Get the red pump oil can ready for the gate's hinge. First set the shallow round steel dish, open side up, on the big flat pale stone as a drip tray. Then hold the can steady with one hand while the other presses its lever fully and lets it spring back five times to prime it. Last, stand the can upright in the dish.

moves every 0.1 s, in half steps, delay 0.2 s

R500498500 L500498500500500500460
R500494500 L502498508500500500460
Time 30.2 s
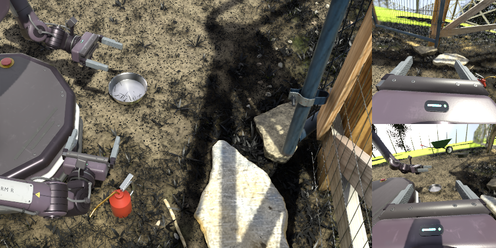C555 R446772435514507599599505486110e381702359 L449785522595507469470489405110e358704551

R498486500 L503500522500500500460
R498472500 L505508540499498502500
R500456500 L505520554496494509460
R500442498 L500538560492486518461
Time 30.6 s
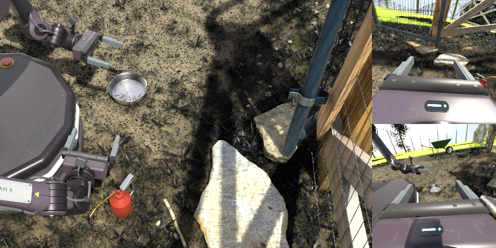C555 R446770435514507599599506486110e381701358 L450785525595508469470489405096e358704552

R500436500 L490558554490480529500
R500434500 L484572547488476536500
R498434500 L477580542487472540500
R498434500 L474584539485470542500
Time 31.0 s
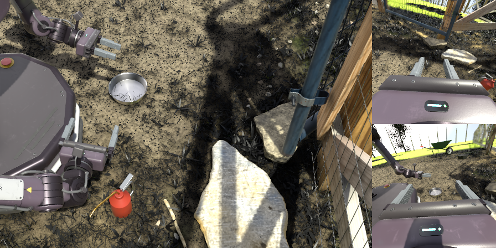C555 R446757435514507599599505486110e378696352 L449796537595522479484479404050e359704551

R498434500 L472586537485472542500
R500434500 L474584537485472542500
R500434500 L472584537485472542500
R498438500 L471580535485472541500
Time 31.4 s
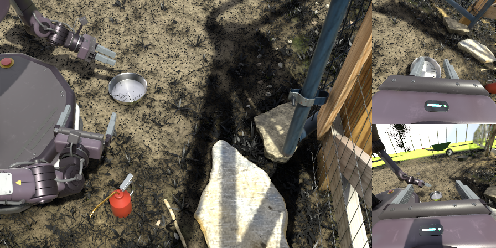C555 R446743435514507599599505486110e373689346 L444814546587550495513468406050e359706549

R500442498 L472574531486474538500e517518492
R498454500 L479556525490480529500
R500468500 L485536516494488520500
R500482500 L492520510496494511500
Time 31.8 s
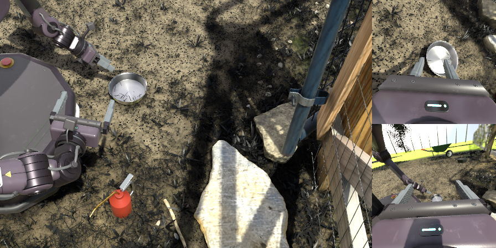C555 R446730435514507599599505486110e370684342 L438831553569573504541466416050e362710548

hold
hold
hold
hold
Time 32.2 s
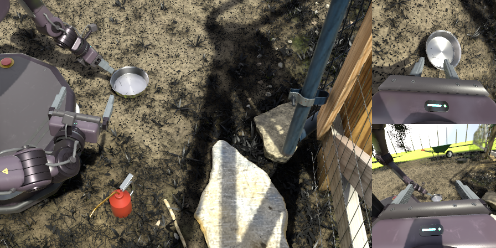C555 R446726435514507599599505486110e369683341 L436835555563577506547467418050e364711548

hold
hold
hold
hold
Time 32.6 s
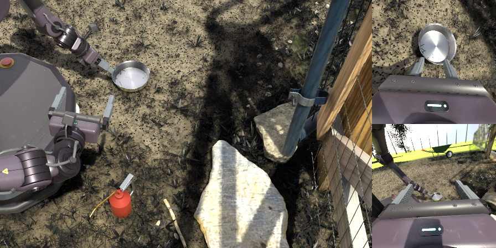C555 R446727435514507599599505486110e369683341 L436835555563577506547467418050e364711548

hold
L500500508
L503500520
L505502538500498500500
L504504552
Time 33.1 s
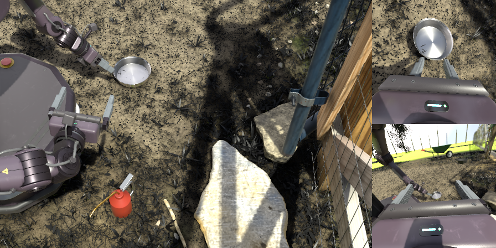C555 R446727435514507599599505486110e369683341 L436835556563577506547467418050e365711548

L509506557
L512510553
L517518539
L524526523
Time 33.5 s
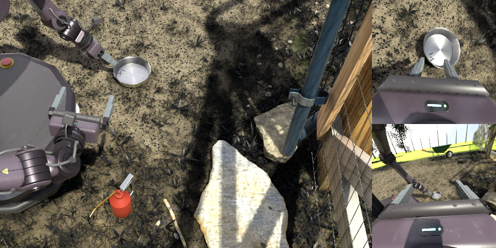C555 R446727435514507599599505486110e369683341 L438837567563577506548467418050e369711551

L530534514
L530536507
L529534501
L525532502500500502460
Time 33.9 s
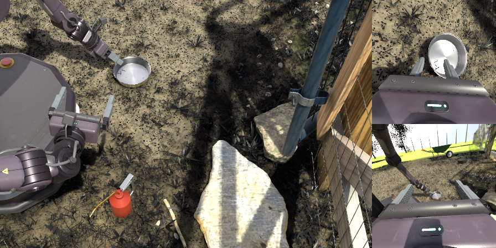C555 R446727435514507599599505486110e369683341 L444843572563577506548467418050e379717549

L519522502500500502460
L510512500500500500460
L502506501500500500460
L501502498500500500470
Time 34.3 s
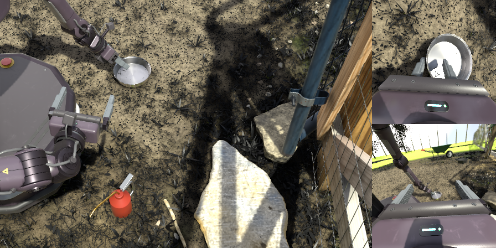C555 R446727435514507599599505486110e369683341 L449849573563578506548468418038e394723542

L503498497
hold
hold
hold
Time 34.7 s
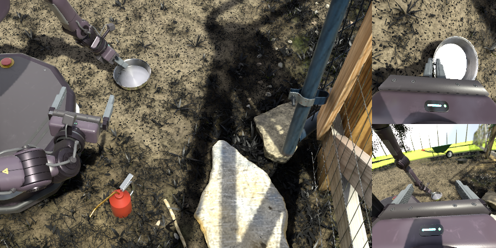C555 R446727435514507599599505486110e369683341 L450850572563577506548467418006e397723541

L500490498
L504474493
L514452482
L524436470500502498500
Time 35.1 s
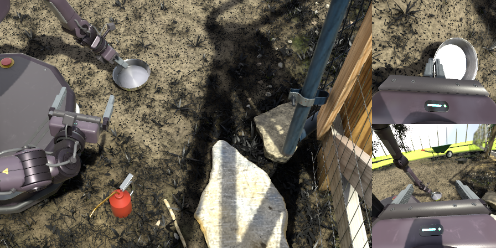C555 R447727435514507599599506486110e369683341 L450848572562578506548468418006e394723542

L537434454498506499500e446466531
L549440439497508497500e468478520
L557448429497508497500e487490513
L560456424500510498500
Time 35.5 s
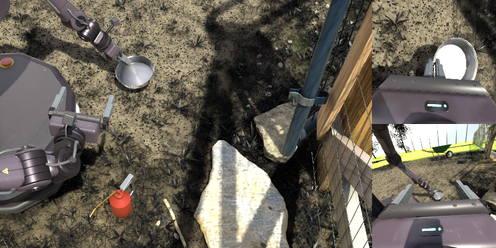C555 R446726435514507599599505486110e369683341 L456836564562578505546469417006e379715551

L562460422500510498500
L562460422498510499500
L562458422498510499500
L562458422498510499500
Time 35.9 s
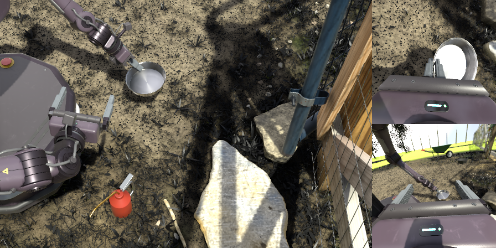C555 R446727435514507599599506486110e369683341 L469827548562578501540469414006e378713553

L560460422497510497500e522514489
L562460424497510497500e525516486
L558460423498510499500e532516486
L560460422498510499500e536516485
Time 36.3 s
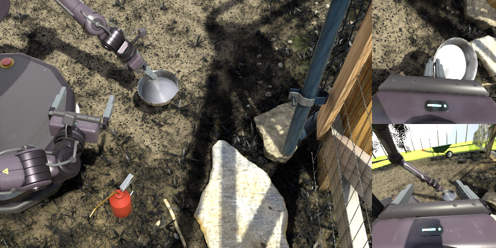C555 R446727435514507599599505486110e369683341 L482819530563578496533468411006e383715552

L560460424498510499500e539518483
L560458422498510499500e543518480
L558458425498510499500e544516475
L558458423498510499500
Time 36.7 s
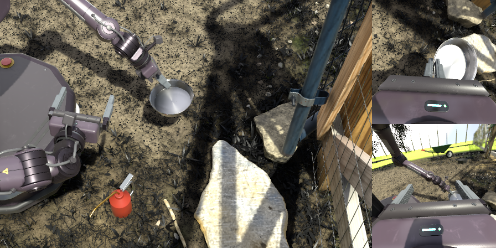C555 R446727435514507599599506486110e369683341 L495811513562578491527468409006e390719549

L560460422498510499500
L560460422498510499500
L558460425498510499500
L558458423498510499500e553512455
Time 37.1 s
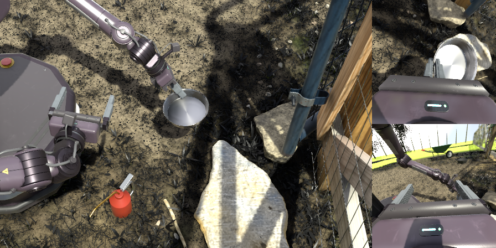C555 R446727435514507599599505486110e369683341 L509803496561578486519468407006e401722543

L560458422498510499500e556510448
L558460423498510499500e560504449
L558458425500510498500e562498449
L558458425500510498500e563494444
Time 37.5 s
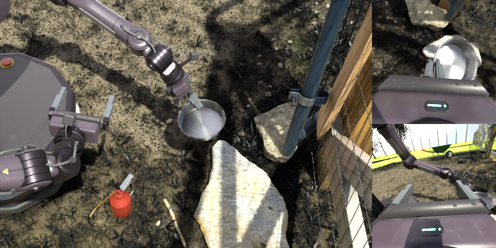C555 R446727435514507599599505486110e369683341 L522795479560578481512467406006e413724534

L558458425498510499500e564490442
L558458423498510499500
L558458423498510499500
L556458423498510499500
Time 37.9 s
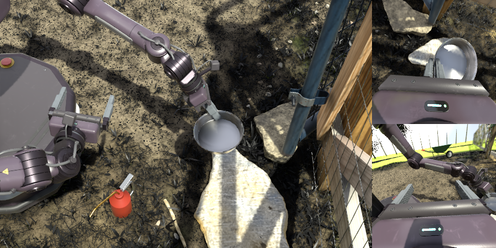C555 R446727435514507599599505486110e369683341 L535786462559578477505468405006e426723522

L554460432498508500500
L549464437498508500500
L536472453498506499500
L520480471498504499500
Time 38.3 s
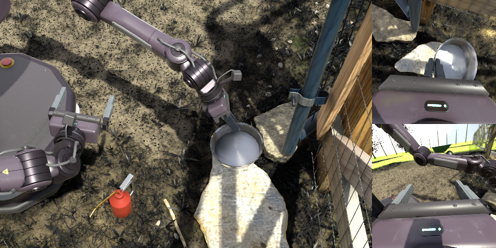C555 R446727435514507599599505486110e369683341 L548779446556578473498468405006e440716509

L509488486
hold
hold
hold
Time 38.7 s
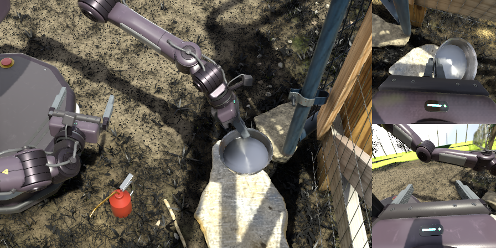C555 R446727435514507599599505486110e368683341 L552776440556578471496468405006e447710501

hold
hold
L498494500
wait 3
R498500500 L499498502
R498506500e500512502 L498504500e498508492
R498516500e500522502 L498512500e498518492
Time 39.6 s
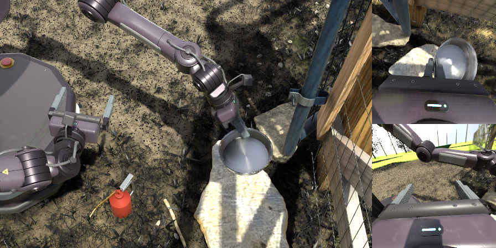C555 R446727435514507599599505486110e368683341 L552775440556578471496468405006e447710502

R498526500e502530501 L498522499e501528496
R500534500e504536501 L500530502e503534497
R500542500e504542501 L499538502e503536497
R498546500e505542503 L498542500e505534495
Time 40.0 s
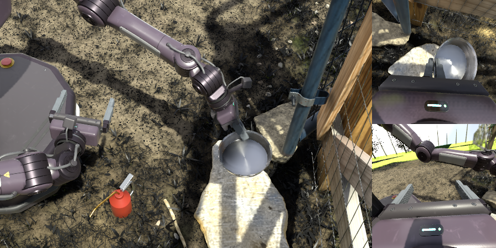C555 R446730435514507599599505486110e368687341 L552779440556578471496468405006e446714501

R498540500e504540501 L498538500e505534495
R500536500e502538501 L500534498e503534495
R500536500e502540501 L498534500e503536495
R498534500e502538501 L498532500e501536498
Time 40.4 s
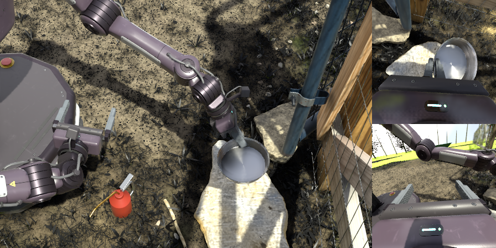C555 R446740435514507599599505486110e369695341 L552789440556578471496468405006e446722501

R499536502e502538501 L498534500e503536497
R498536500e502540501 L498534500e503536497
R500536500e502538501 L498532500e501536498
R500534500e502538501 L499530502e501536498
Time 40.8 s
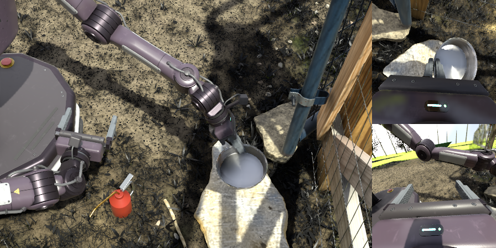C555 R446749435514507599599505486110e369704342 L552797440556578471496468405006e447730500

R498534500e502538501 L498532500e503534497
R498532500e502536500 L498530500e503534497
R498532500e502536500 L500530500e503534497
R500534500e502538500 L500532500e503536497
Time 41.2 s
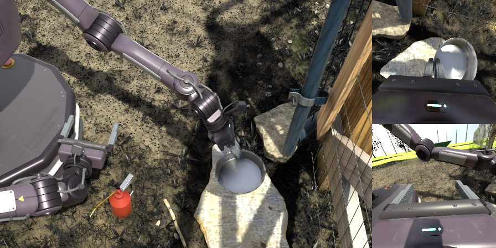C555 R446757435514507599599505486110e369712342 L552806440556578471496468405006e447738500

R500538500e504540501 L498534500e501538498
R500536500e502540501 L498534500e501536498
R499534502e502538501 L498532500e501536498
R499536502e502538501 L500532500e503536497
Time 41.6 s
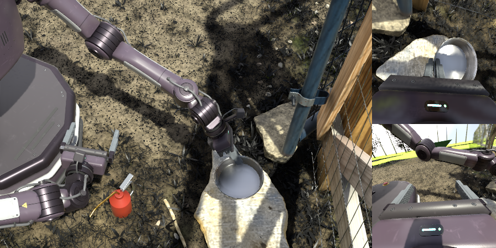C555 R446765435514507599599506486110e369720342 L552814440556578471496468405006e447746500

R500536500e502538501 L498534500e503536497
R500534500e502536500 L498530500e501536498
R498532500e502536500 L500528500e501536498
R498536500e502538500 L500534500e503536497
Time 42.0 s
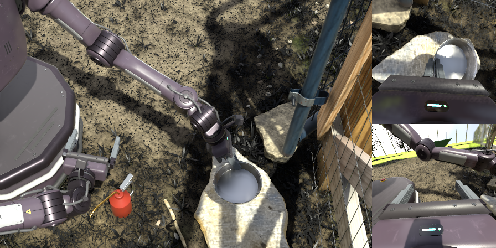C555 R446773435514507599599505486110e369728342 L552822440556578471496468405006e447754500

R500536500e502540500 L498534500e501538498
R500534500e502540501 L498532500e502538500
R498534500e500538500 L500530500e502536500
R498528500e500536498 L500524500e500538500
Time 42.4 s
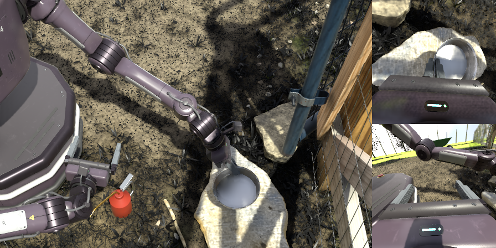C555 R446781435514507599599505486110e369736342 L552830440556578471496468405006e447763500

R500520500e500530498 L498516500e500534502
R500510500e500518500 L498506500e502520501
Le503502495
hold
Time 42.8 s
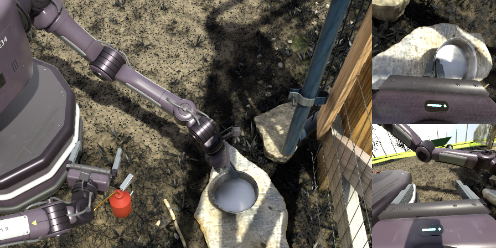C555 R446787435514507599599506486110e368744341 L552836440556578471496468405006e446771501

hold
hold
hold
L500500500
L500504500
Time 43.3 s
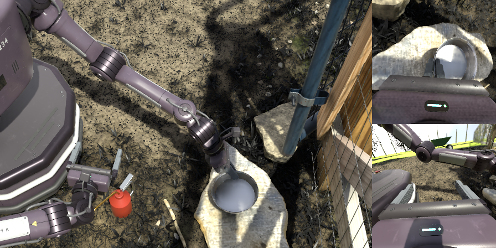C555 R446788435514507599599505486110e368744341 L552837440556578471496468405006e446771501

L500508500
L500508500
L498508500
L498508500
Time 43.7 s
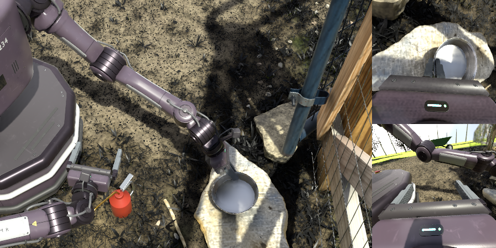C555 R446788435514507599599505486110e368744341 L552838440556578471496468405006e447771501

L498508500
L498496500
L498496500
hold
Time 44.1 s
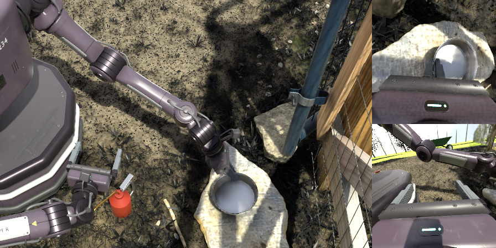C555 R446788435514507599599505486110e368744341 L552839440556577470496466406006e447771500

hold
hold
hold
L500494500500500500539
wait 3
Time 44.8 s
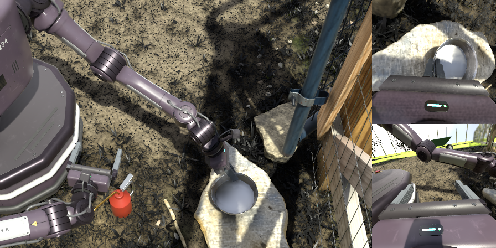C555 R446788435514507599599505486110e368744341 L552839440556578471496468405006e447771500

hold
hold
hold
hold
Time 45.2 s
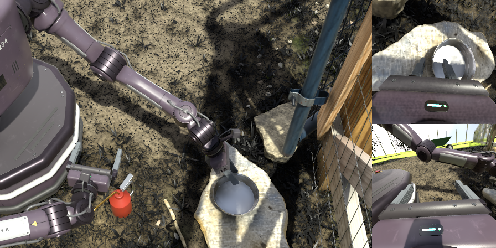C555 R446788435514507599599505486110e368744341 L552839440556578471496468405045e447771500

R500500502499504502460 L495490503
R502500501495510505460 L489480505
R505502503492518510460 L479466509500502500500
R507504504489524513500 L470456513500506498510
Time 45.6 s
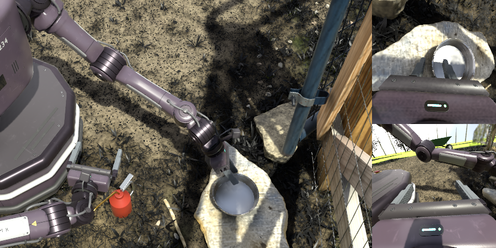C555 R446788435515507599599506485110e368745341 L552838440556578471496468406045e447771501

R509506504485528516500 L460460515499514494500
R511506504484532518500 L453470511496524491500
R509506504484532518500 L447484508495536489500
R509506502484532518460 L442494507494544485500e463518552
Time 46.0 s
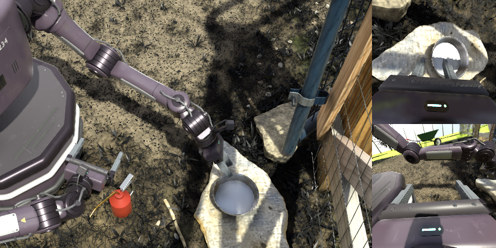C555 R448789436530518594594513468110e362744340 L545830443556576468490467406045e441777510

R509508502484534518460 L438500506492548483500
R507508503484534518460 L435500505492548485500
R506508501484532518460 L436500507492548485500
R506508501484532518460 L434500507492548483500
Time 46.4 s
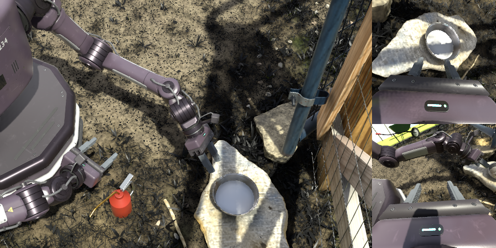C555 R450791436548534581580521443060e357743339 L533828445550569448458466416055e433781522

R506506501484532518469 L434502509492548483500
R506506501484532518500 L434502509492548485500e496490534
R506508501484532518500 L432500510492548485500e501488529
R504508499484534518500 L432500510494548483500e506484527
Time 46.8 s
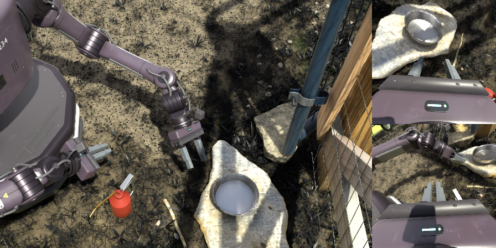C555 R451792436560551562560523423003e359744339 L518828446536560428427469438055e429779534

R504506499484534518500 L432502510494548483500e512482524
R504508499484532518500 L433500512492548485500e517482519
R502508500484532520500 L431500514492548485500
R500506498484534520500 L433500514494548485500
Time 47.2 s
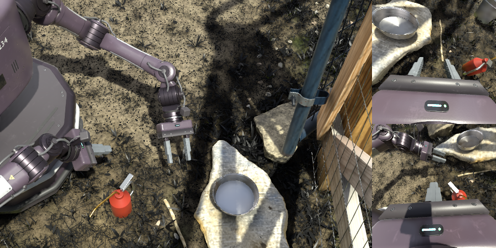C555 R453794437564566539536520409000e368746342 L503829448514553416407478470055e429776540

R501504498482534519500e611506571 L433502514494548485500e532472515
R500504502484532518500e625474578 L433500514492546485500e537464518
R501502504486528518500e628412571 L439502512492542485500e539460518
R500504498487526515500e614366564 L447500510495538487500e543450519
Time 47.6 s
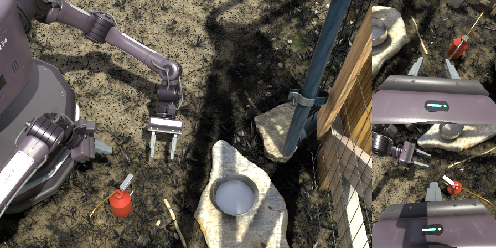C555 R453796436561578515510512401000e389749353 L488829452488549413401488507055e434771544

R498504492489522513500e576382554 L459500510498528490500e541450515
R498502492492516510500e543426543 L473500508499520494500e530460507
R497500497495510505500e520464526 L482500504499512496500e519478502
hold
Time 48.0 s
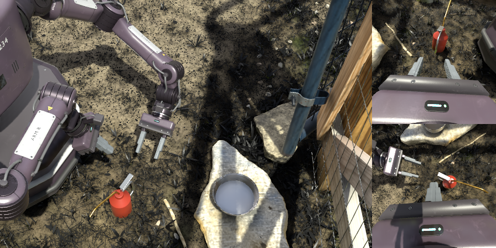C555 R453797436553584497491502400000e411727367 L477830454469547417406499534055e443761549

hold
hold
hold
hold
L500500500
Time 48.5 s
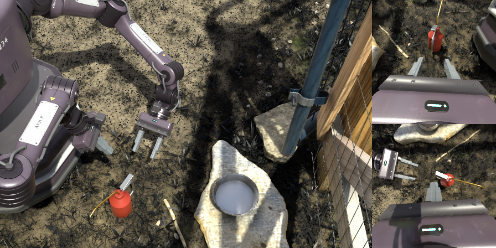C555 R453797436551586493486500401000e414722370 L475830455466547419408500539055e445758549

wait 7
R500500500 L498500499
R504504499e500498500 L496502491
R509510496e499490496 L493506481e508502490
R517520492e499484494 L491514463e514502480
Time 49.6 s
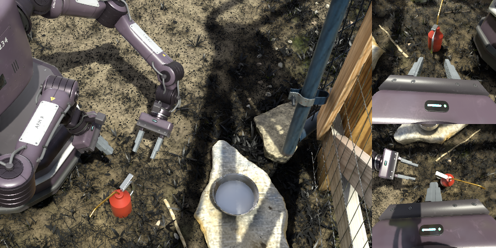C555 R453797436551586493486500401000e414722370 L475830455466547419408500539055e445758549

R522528489e499484494 L488522447e518506471
R526534488e496498493 L482526441e518508465
R530536487e493512489 L481526439e518508461
R529540485e493518489 L482526442e514512462
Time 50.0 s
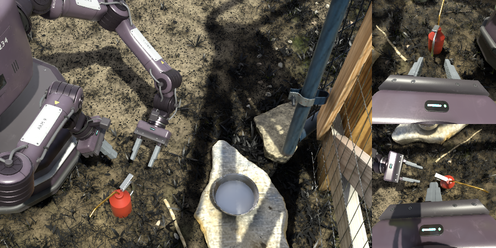C555 R457801435551586493486500401000e414719370 L473834447465547419408500539055e447759545

R529540485 L482526451e510512465
R528534487 L482522459e507510470
R524530490502498500500 L486516466500500500460e504510474
R517522492 L489512478500500500460e502510481
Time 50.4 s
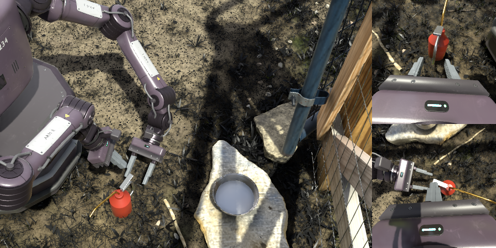C555 R463810431551586492486500401000e413722369 L468840434465547419408500539055e450761537

R509514496 L495508487500498500460
R506504499 L498502492500498500460
L500500498500500500464
hold
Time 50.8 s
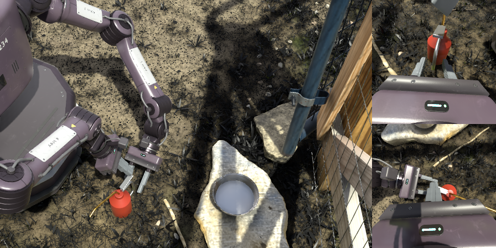C555 R467816430551586493487500401000e413724368 L466843429465547419408500539037e451763533

hold
L498498500
hold
hold
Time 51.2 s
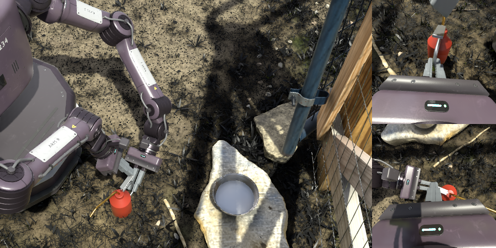C555 R468816430551586494487500401000e413725368 L466843429466547419408500539008e451763533

hold
hold
R498498500
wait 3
R500510498
R500522498
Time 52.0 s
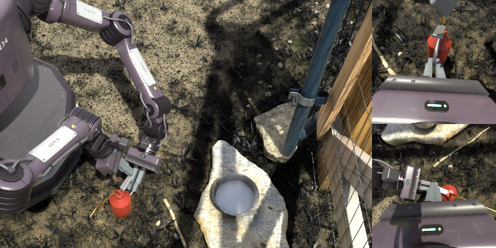C555 R468816430551586494487500401000e413725368 L466843429466547419408500539008e451763533

R498530500
R498532500
R500530500
R500530498
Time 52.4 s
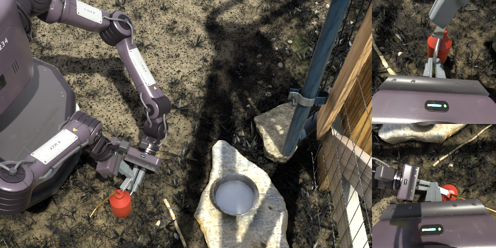C555 R468820429551586493487500401000e412727368 L466843429466547419408500539008e451763533

R499532496
R497532495
R497530495
R497530495
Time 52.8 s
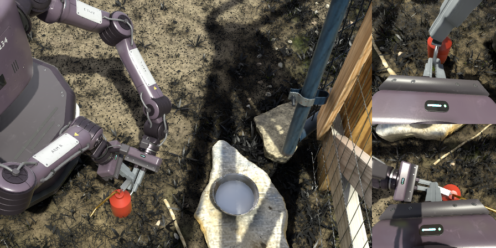C555 R468824430552585494487501401000e412729369 L466843429466546418408500539007e451763533

hold
hold
hold
R497502495
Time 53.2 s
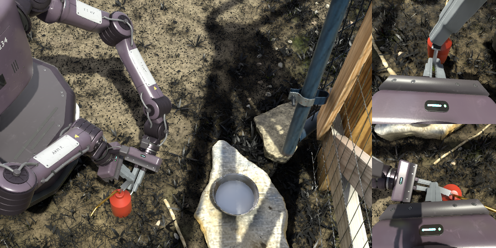C555 R468826430552585494487501401000e412730369 L466843429466546418408500539008e451763533

R497482495
R496476493
R497476495
R499484496
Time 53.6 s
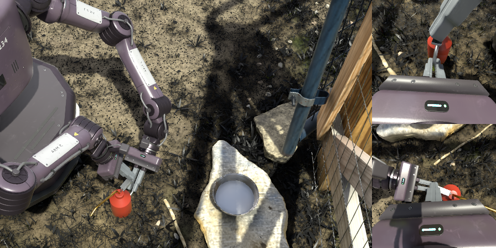C555 R468823430552585494487501401000e412729369 L466843429466546418408500539007e451763533

R502492500
R500518500
R498538500
R498538499
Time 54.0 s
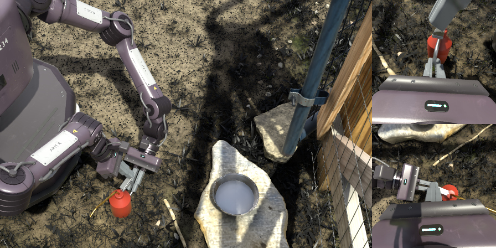C555 R468820429551586494487500401000e412727368 L466843429466547419408500539007e451763533

R497538497
R497536497e503514512
R497530495e502510510
R495508495e500500502
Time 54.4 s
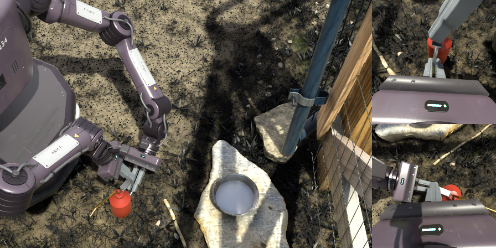C555 R468825430552585494487501401000e412730369 L466843429465546418408500539007e451763533

R495484495
R495474495
R497474495
R497484497
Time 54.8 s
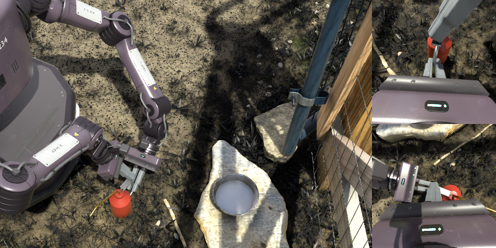C555 R468823430552585494487501401000e413729369 L466844429466547418408500539007e450763533

R500492500
R500518500
R500538500
R498538500
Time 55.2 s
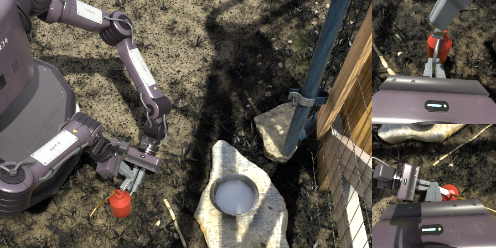C555 R467820429551586494487500401000e412727368 L466843429466547419408500539007e451763533

R497538497
R497536497
R497530497
R497508495
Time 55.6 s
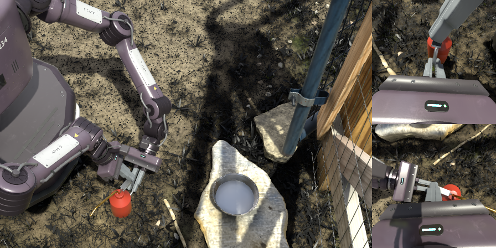C555 R468825430552585494487501401000e412730369 L466844429466546418408500539007e451763532

R497486495
R497476495
R497472497
R498482499
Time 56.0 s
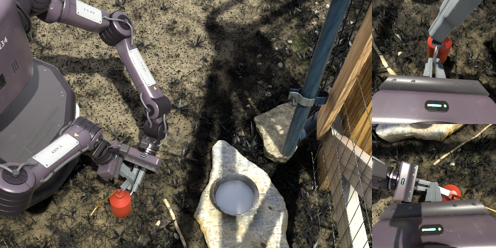C555 R468823430552585494487501401000e412729369 L466844429466547418408500539007e451763533

R500492500
R500518498
R500538500
R498538500e503516512
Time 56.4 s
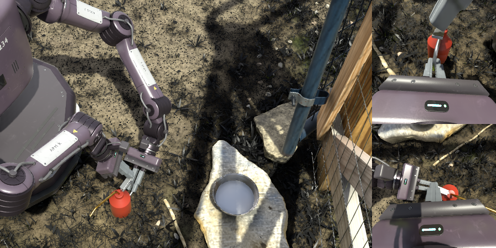C555 R467820429551586494487500401000e412728368 L466843429465547419408500539007e451763533

R497536497e503512514
R497536497
R497530497
R497508495
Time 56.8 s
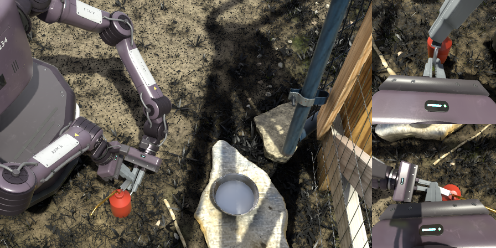C555 R468825430552585494487501401000e412730369 L466844429466547418408500539007e451763533

R497486495
R497476495
R497472497
R498482499 L500496500
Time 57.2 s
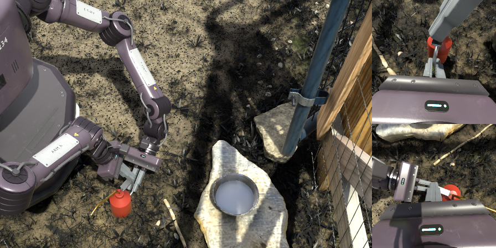C555 R468823430552585494487501401000e412729369 L466844429466547419408500539007e451763533

R500492500
R500518500
R500538500
R498538500
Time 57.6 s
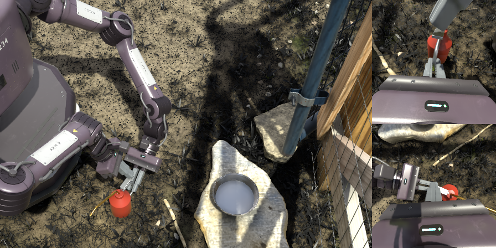C555 R468820429551586494487500401000e412727368 L466843429465547419408500539007e451763533

R497538497
R497536497
R497530497
R497510495
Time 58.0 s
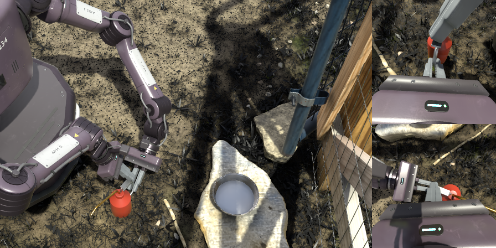C555 R468825430552585494487501401000e412730369 L466844429466547419408500539007e451763533

R495488495
R495474495
R491462496
R482444500
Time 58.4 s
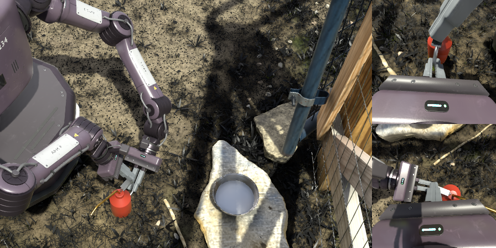C555 R468823430552585494487501401000e412729369 L466844429466547419408500539007e451763533

R474422504e500462490
R462412505e499456494
R454408505500500500540e503438497
R454416505500500500540e506420509 Le500502498
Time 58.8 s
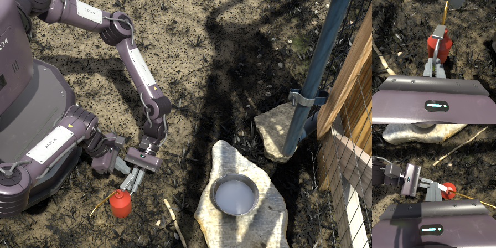C555 R464812430551586494487501401000e411724366 L466843429465547419408500539007e451763533

R456426504498502500540e503410514
R466444504500502500540e503420520
R478470501499500502540e500446516
R490484500500500500540e497470507
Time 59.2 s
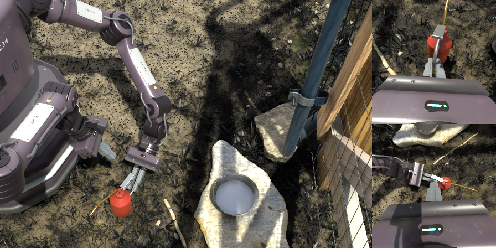C555 R454793431552585494487501401000e412707367 L466843429466547419408500539007e451763533

R496494501500500500540
R500498500500500500540
R500498500500500500540
R500500500500500500540
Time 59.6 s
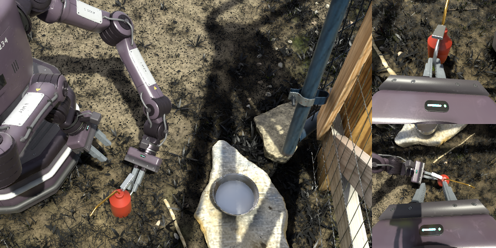C555 R451789431551586493486500401051e412699369 L466843429466547419408500539007e451763533

R500500500500500500531
hold
hold
hold
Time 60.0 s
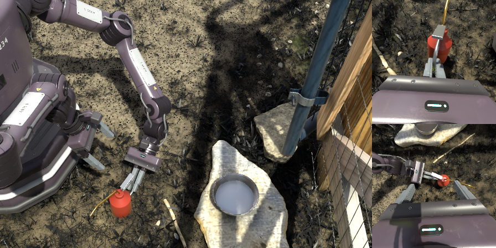C555 R452789431551586493487500401108e412699369 L466843429466547419408500539007e451763533

L502486500
L508474500
L527460502498494500500
L544450502498486500500
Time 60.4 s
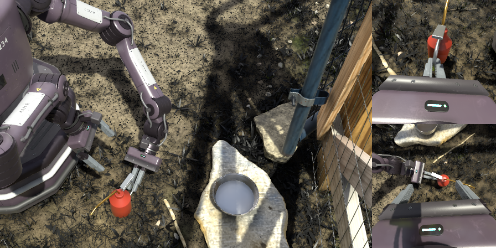C555 R452789431551586493487500401110e412699369 L466843429466547419408500539007e451763533

L568448502498476500500
L587452504498468500500
L600458505498460500500
L604460506498456500500
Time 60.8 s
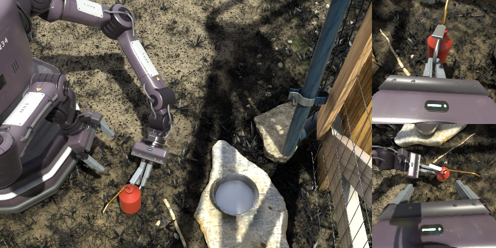C555 R452789431551586493487500401110e412699369 L476833429474547416404500529007e451760538

L606462506498456500500
L609462507498456500500
L607462510500456500500
L607462510500456500500
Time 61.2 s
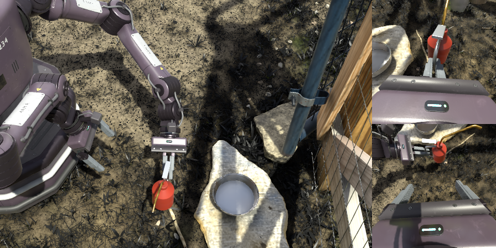C555 R452789431551586493487500401110e412699369 L499825430502547412400500497007e449759542

L603462509498458499500
L599468510498462499500
L592478507498470499500
L581490506500480498500
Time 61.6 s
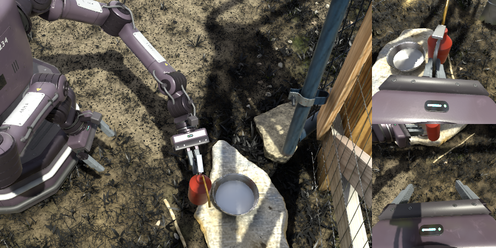C555 R452789431551586493487500401110e412699369 L522818432531547417406499465007e450759540

L567502505500488500500
L552508504
L533510502
L521504501
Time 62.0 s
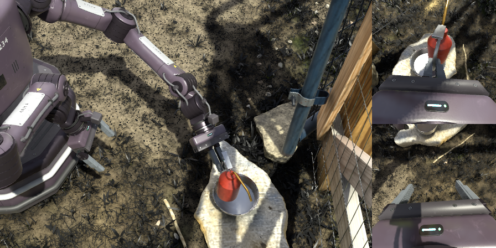C555 R452789431551586493487500401110e412699369 L541816434544547424414499449007e454759532

hold
L502496501
hold
hold
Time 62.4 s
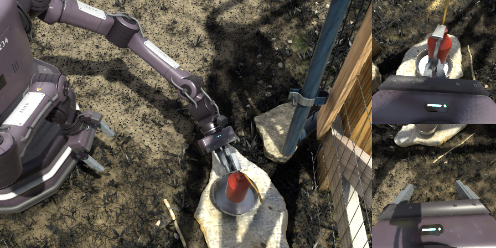C555 R452789431551586493487500401110e412699369 L546818434545547424414499449007e456759527

L500494500
L500494500497500497500
L500498500
L498506500
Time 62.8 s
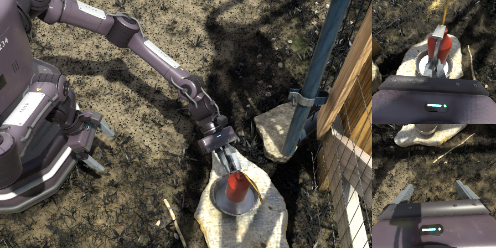C555 R452789431551586493487500401110e412699369 L546818434545547424414499449007e456759527

L500514498500500500500
L500522498
L500526498500500498500
L498530500
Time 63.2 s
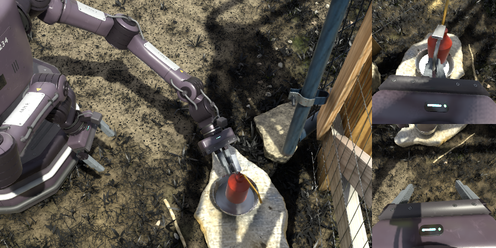C555 R452789431551586493487500401110e412699369 L547821434545547424414500449007e456759526

L498524500
L500516500
L500506500
hold
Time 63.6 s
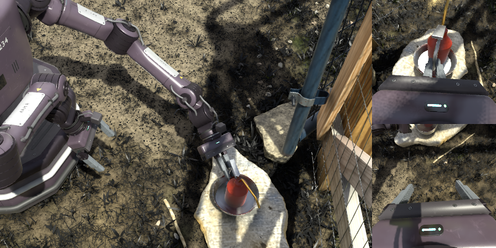C555 R452789431551586493487500401110e412699369 L547827434545547424414500449007e456761522

L498496500
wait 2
L500496500
hold
L500500500
L500504500
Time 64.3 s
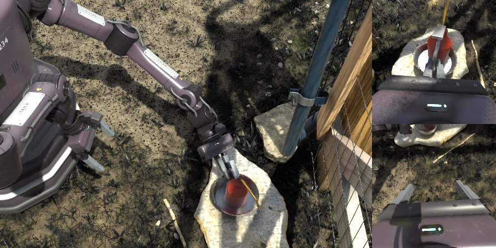C555 R452789431551586493487500401110e412699369 L547828434545547424414500449007e456761521

L498506499
L498508500
L498508500
L498496500
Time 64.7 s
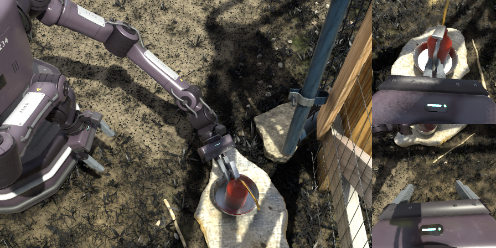C555 R452789431551586493487500401110e412699369 L547830434545547424414500449007e456762520

L498496500
hold
hold
hold
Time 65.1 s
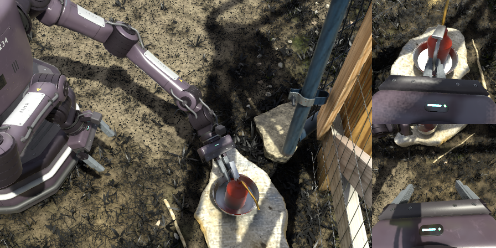C555 R452789431551586493487500401110e412699369 L547830434545547424414500449007e456762519

hold
L500498500500500498538
L500498500500500500500
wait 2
L498498500
hold
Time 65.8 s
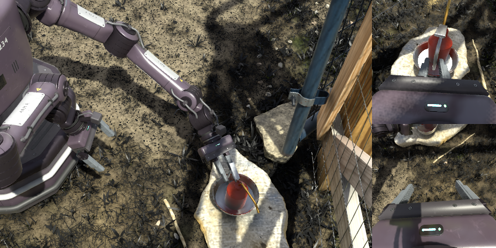C555 R452789431551586493487500401110e412699369 L547830434545547424414500449032e456761519

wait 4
L498496500
hold
hold
L498496500
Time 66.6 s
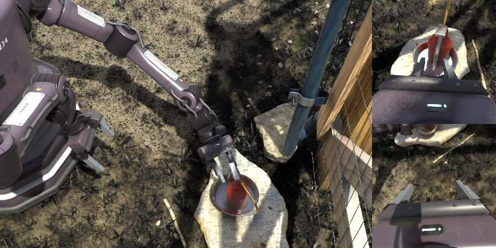C555 R452789431551586493487500401110e412699369 L547830434545547424414500449045e456761519

L495494505
L491490514
L486482526
L478474538500500500540
L469466550500500500540
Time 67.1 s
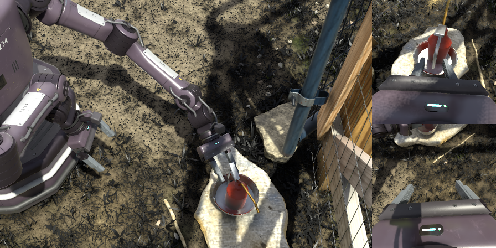C555 R452789431551586493487500401110e412699369 L546829435545547424414500449045e455762522

L463460560500500500540
L461458562500502500540
L463460560500502500540
L472470546500500498539
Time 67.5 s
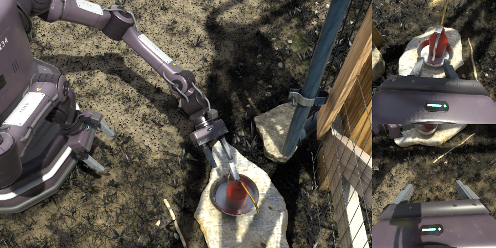C555 R452789431551586493487500401110e412699369 L539822446546547424414500448057e450760539

L482482527
L493490512
hold
hold
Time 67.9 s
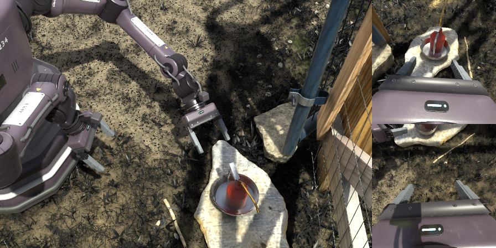C555 R452789431551586493487500401110e412699369 L533816456546547424414501449098e445755552

hold
hold
hold
hold
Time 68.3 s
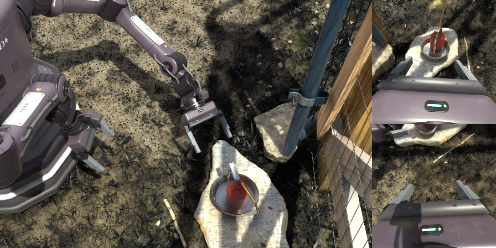C555 R452789431551586493487500401110e412699369 L533816457546547424414501449110e445754552

hold
hold
hold
L498498500
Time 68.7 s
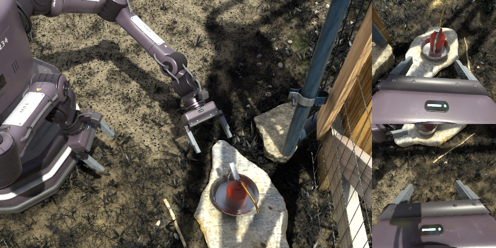C555 R452789431551586493487500401110e412699369 L533816457546547424414501449110e445754552

done
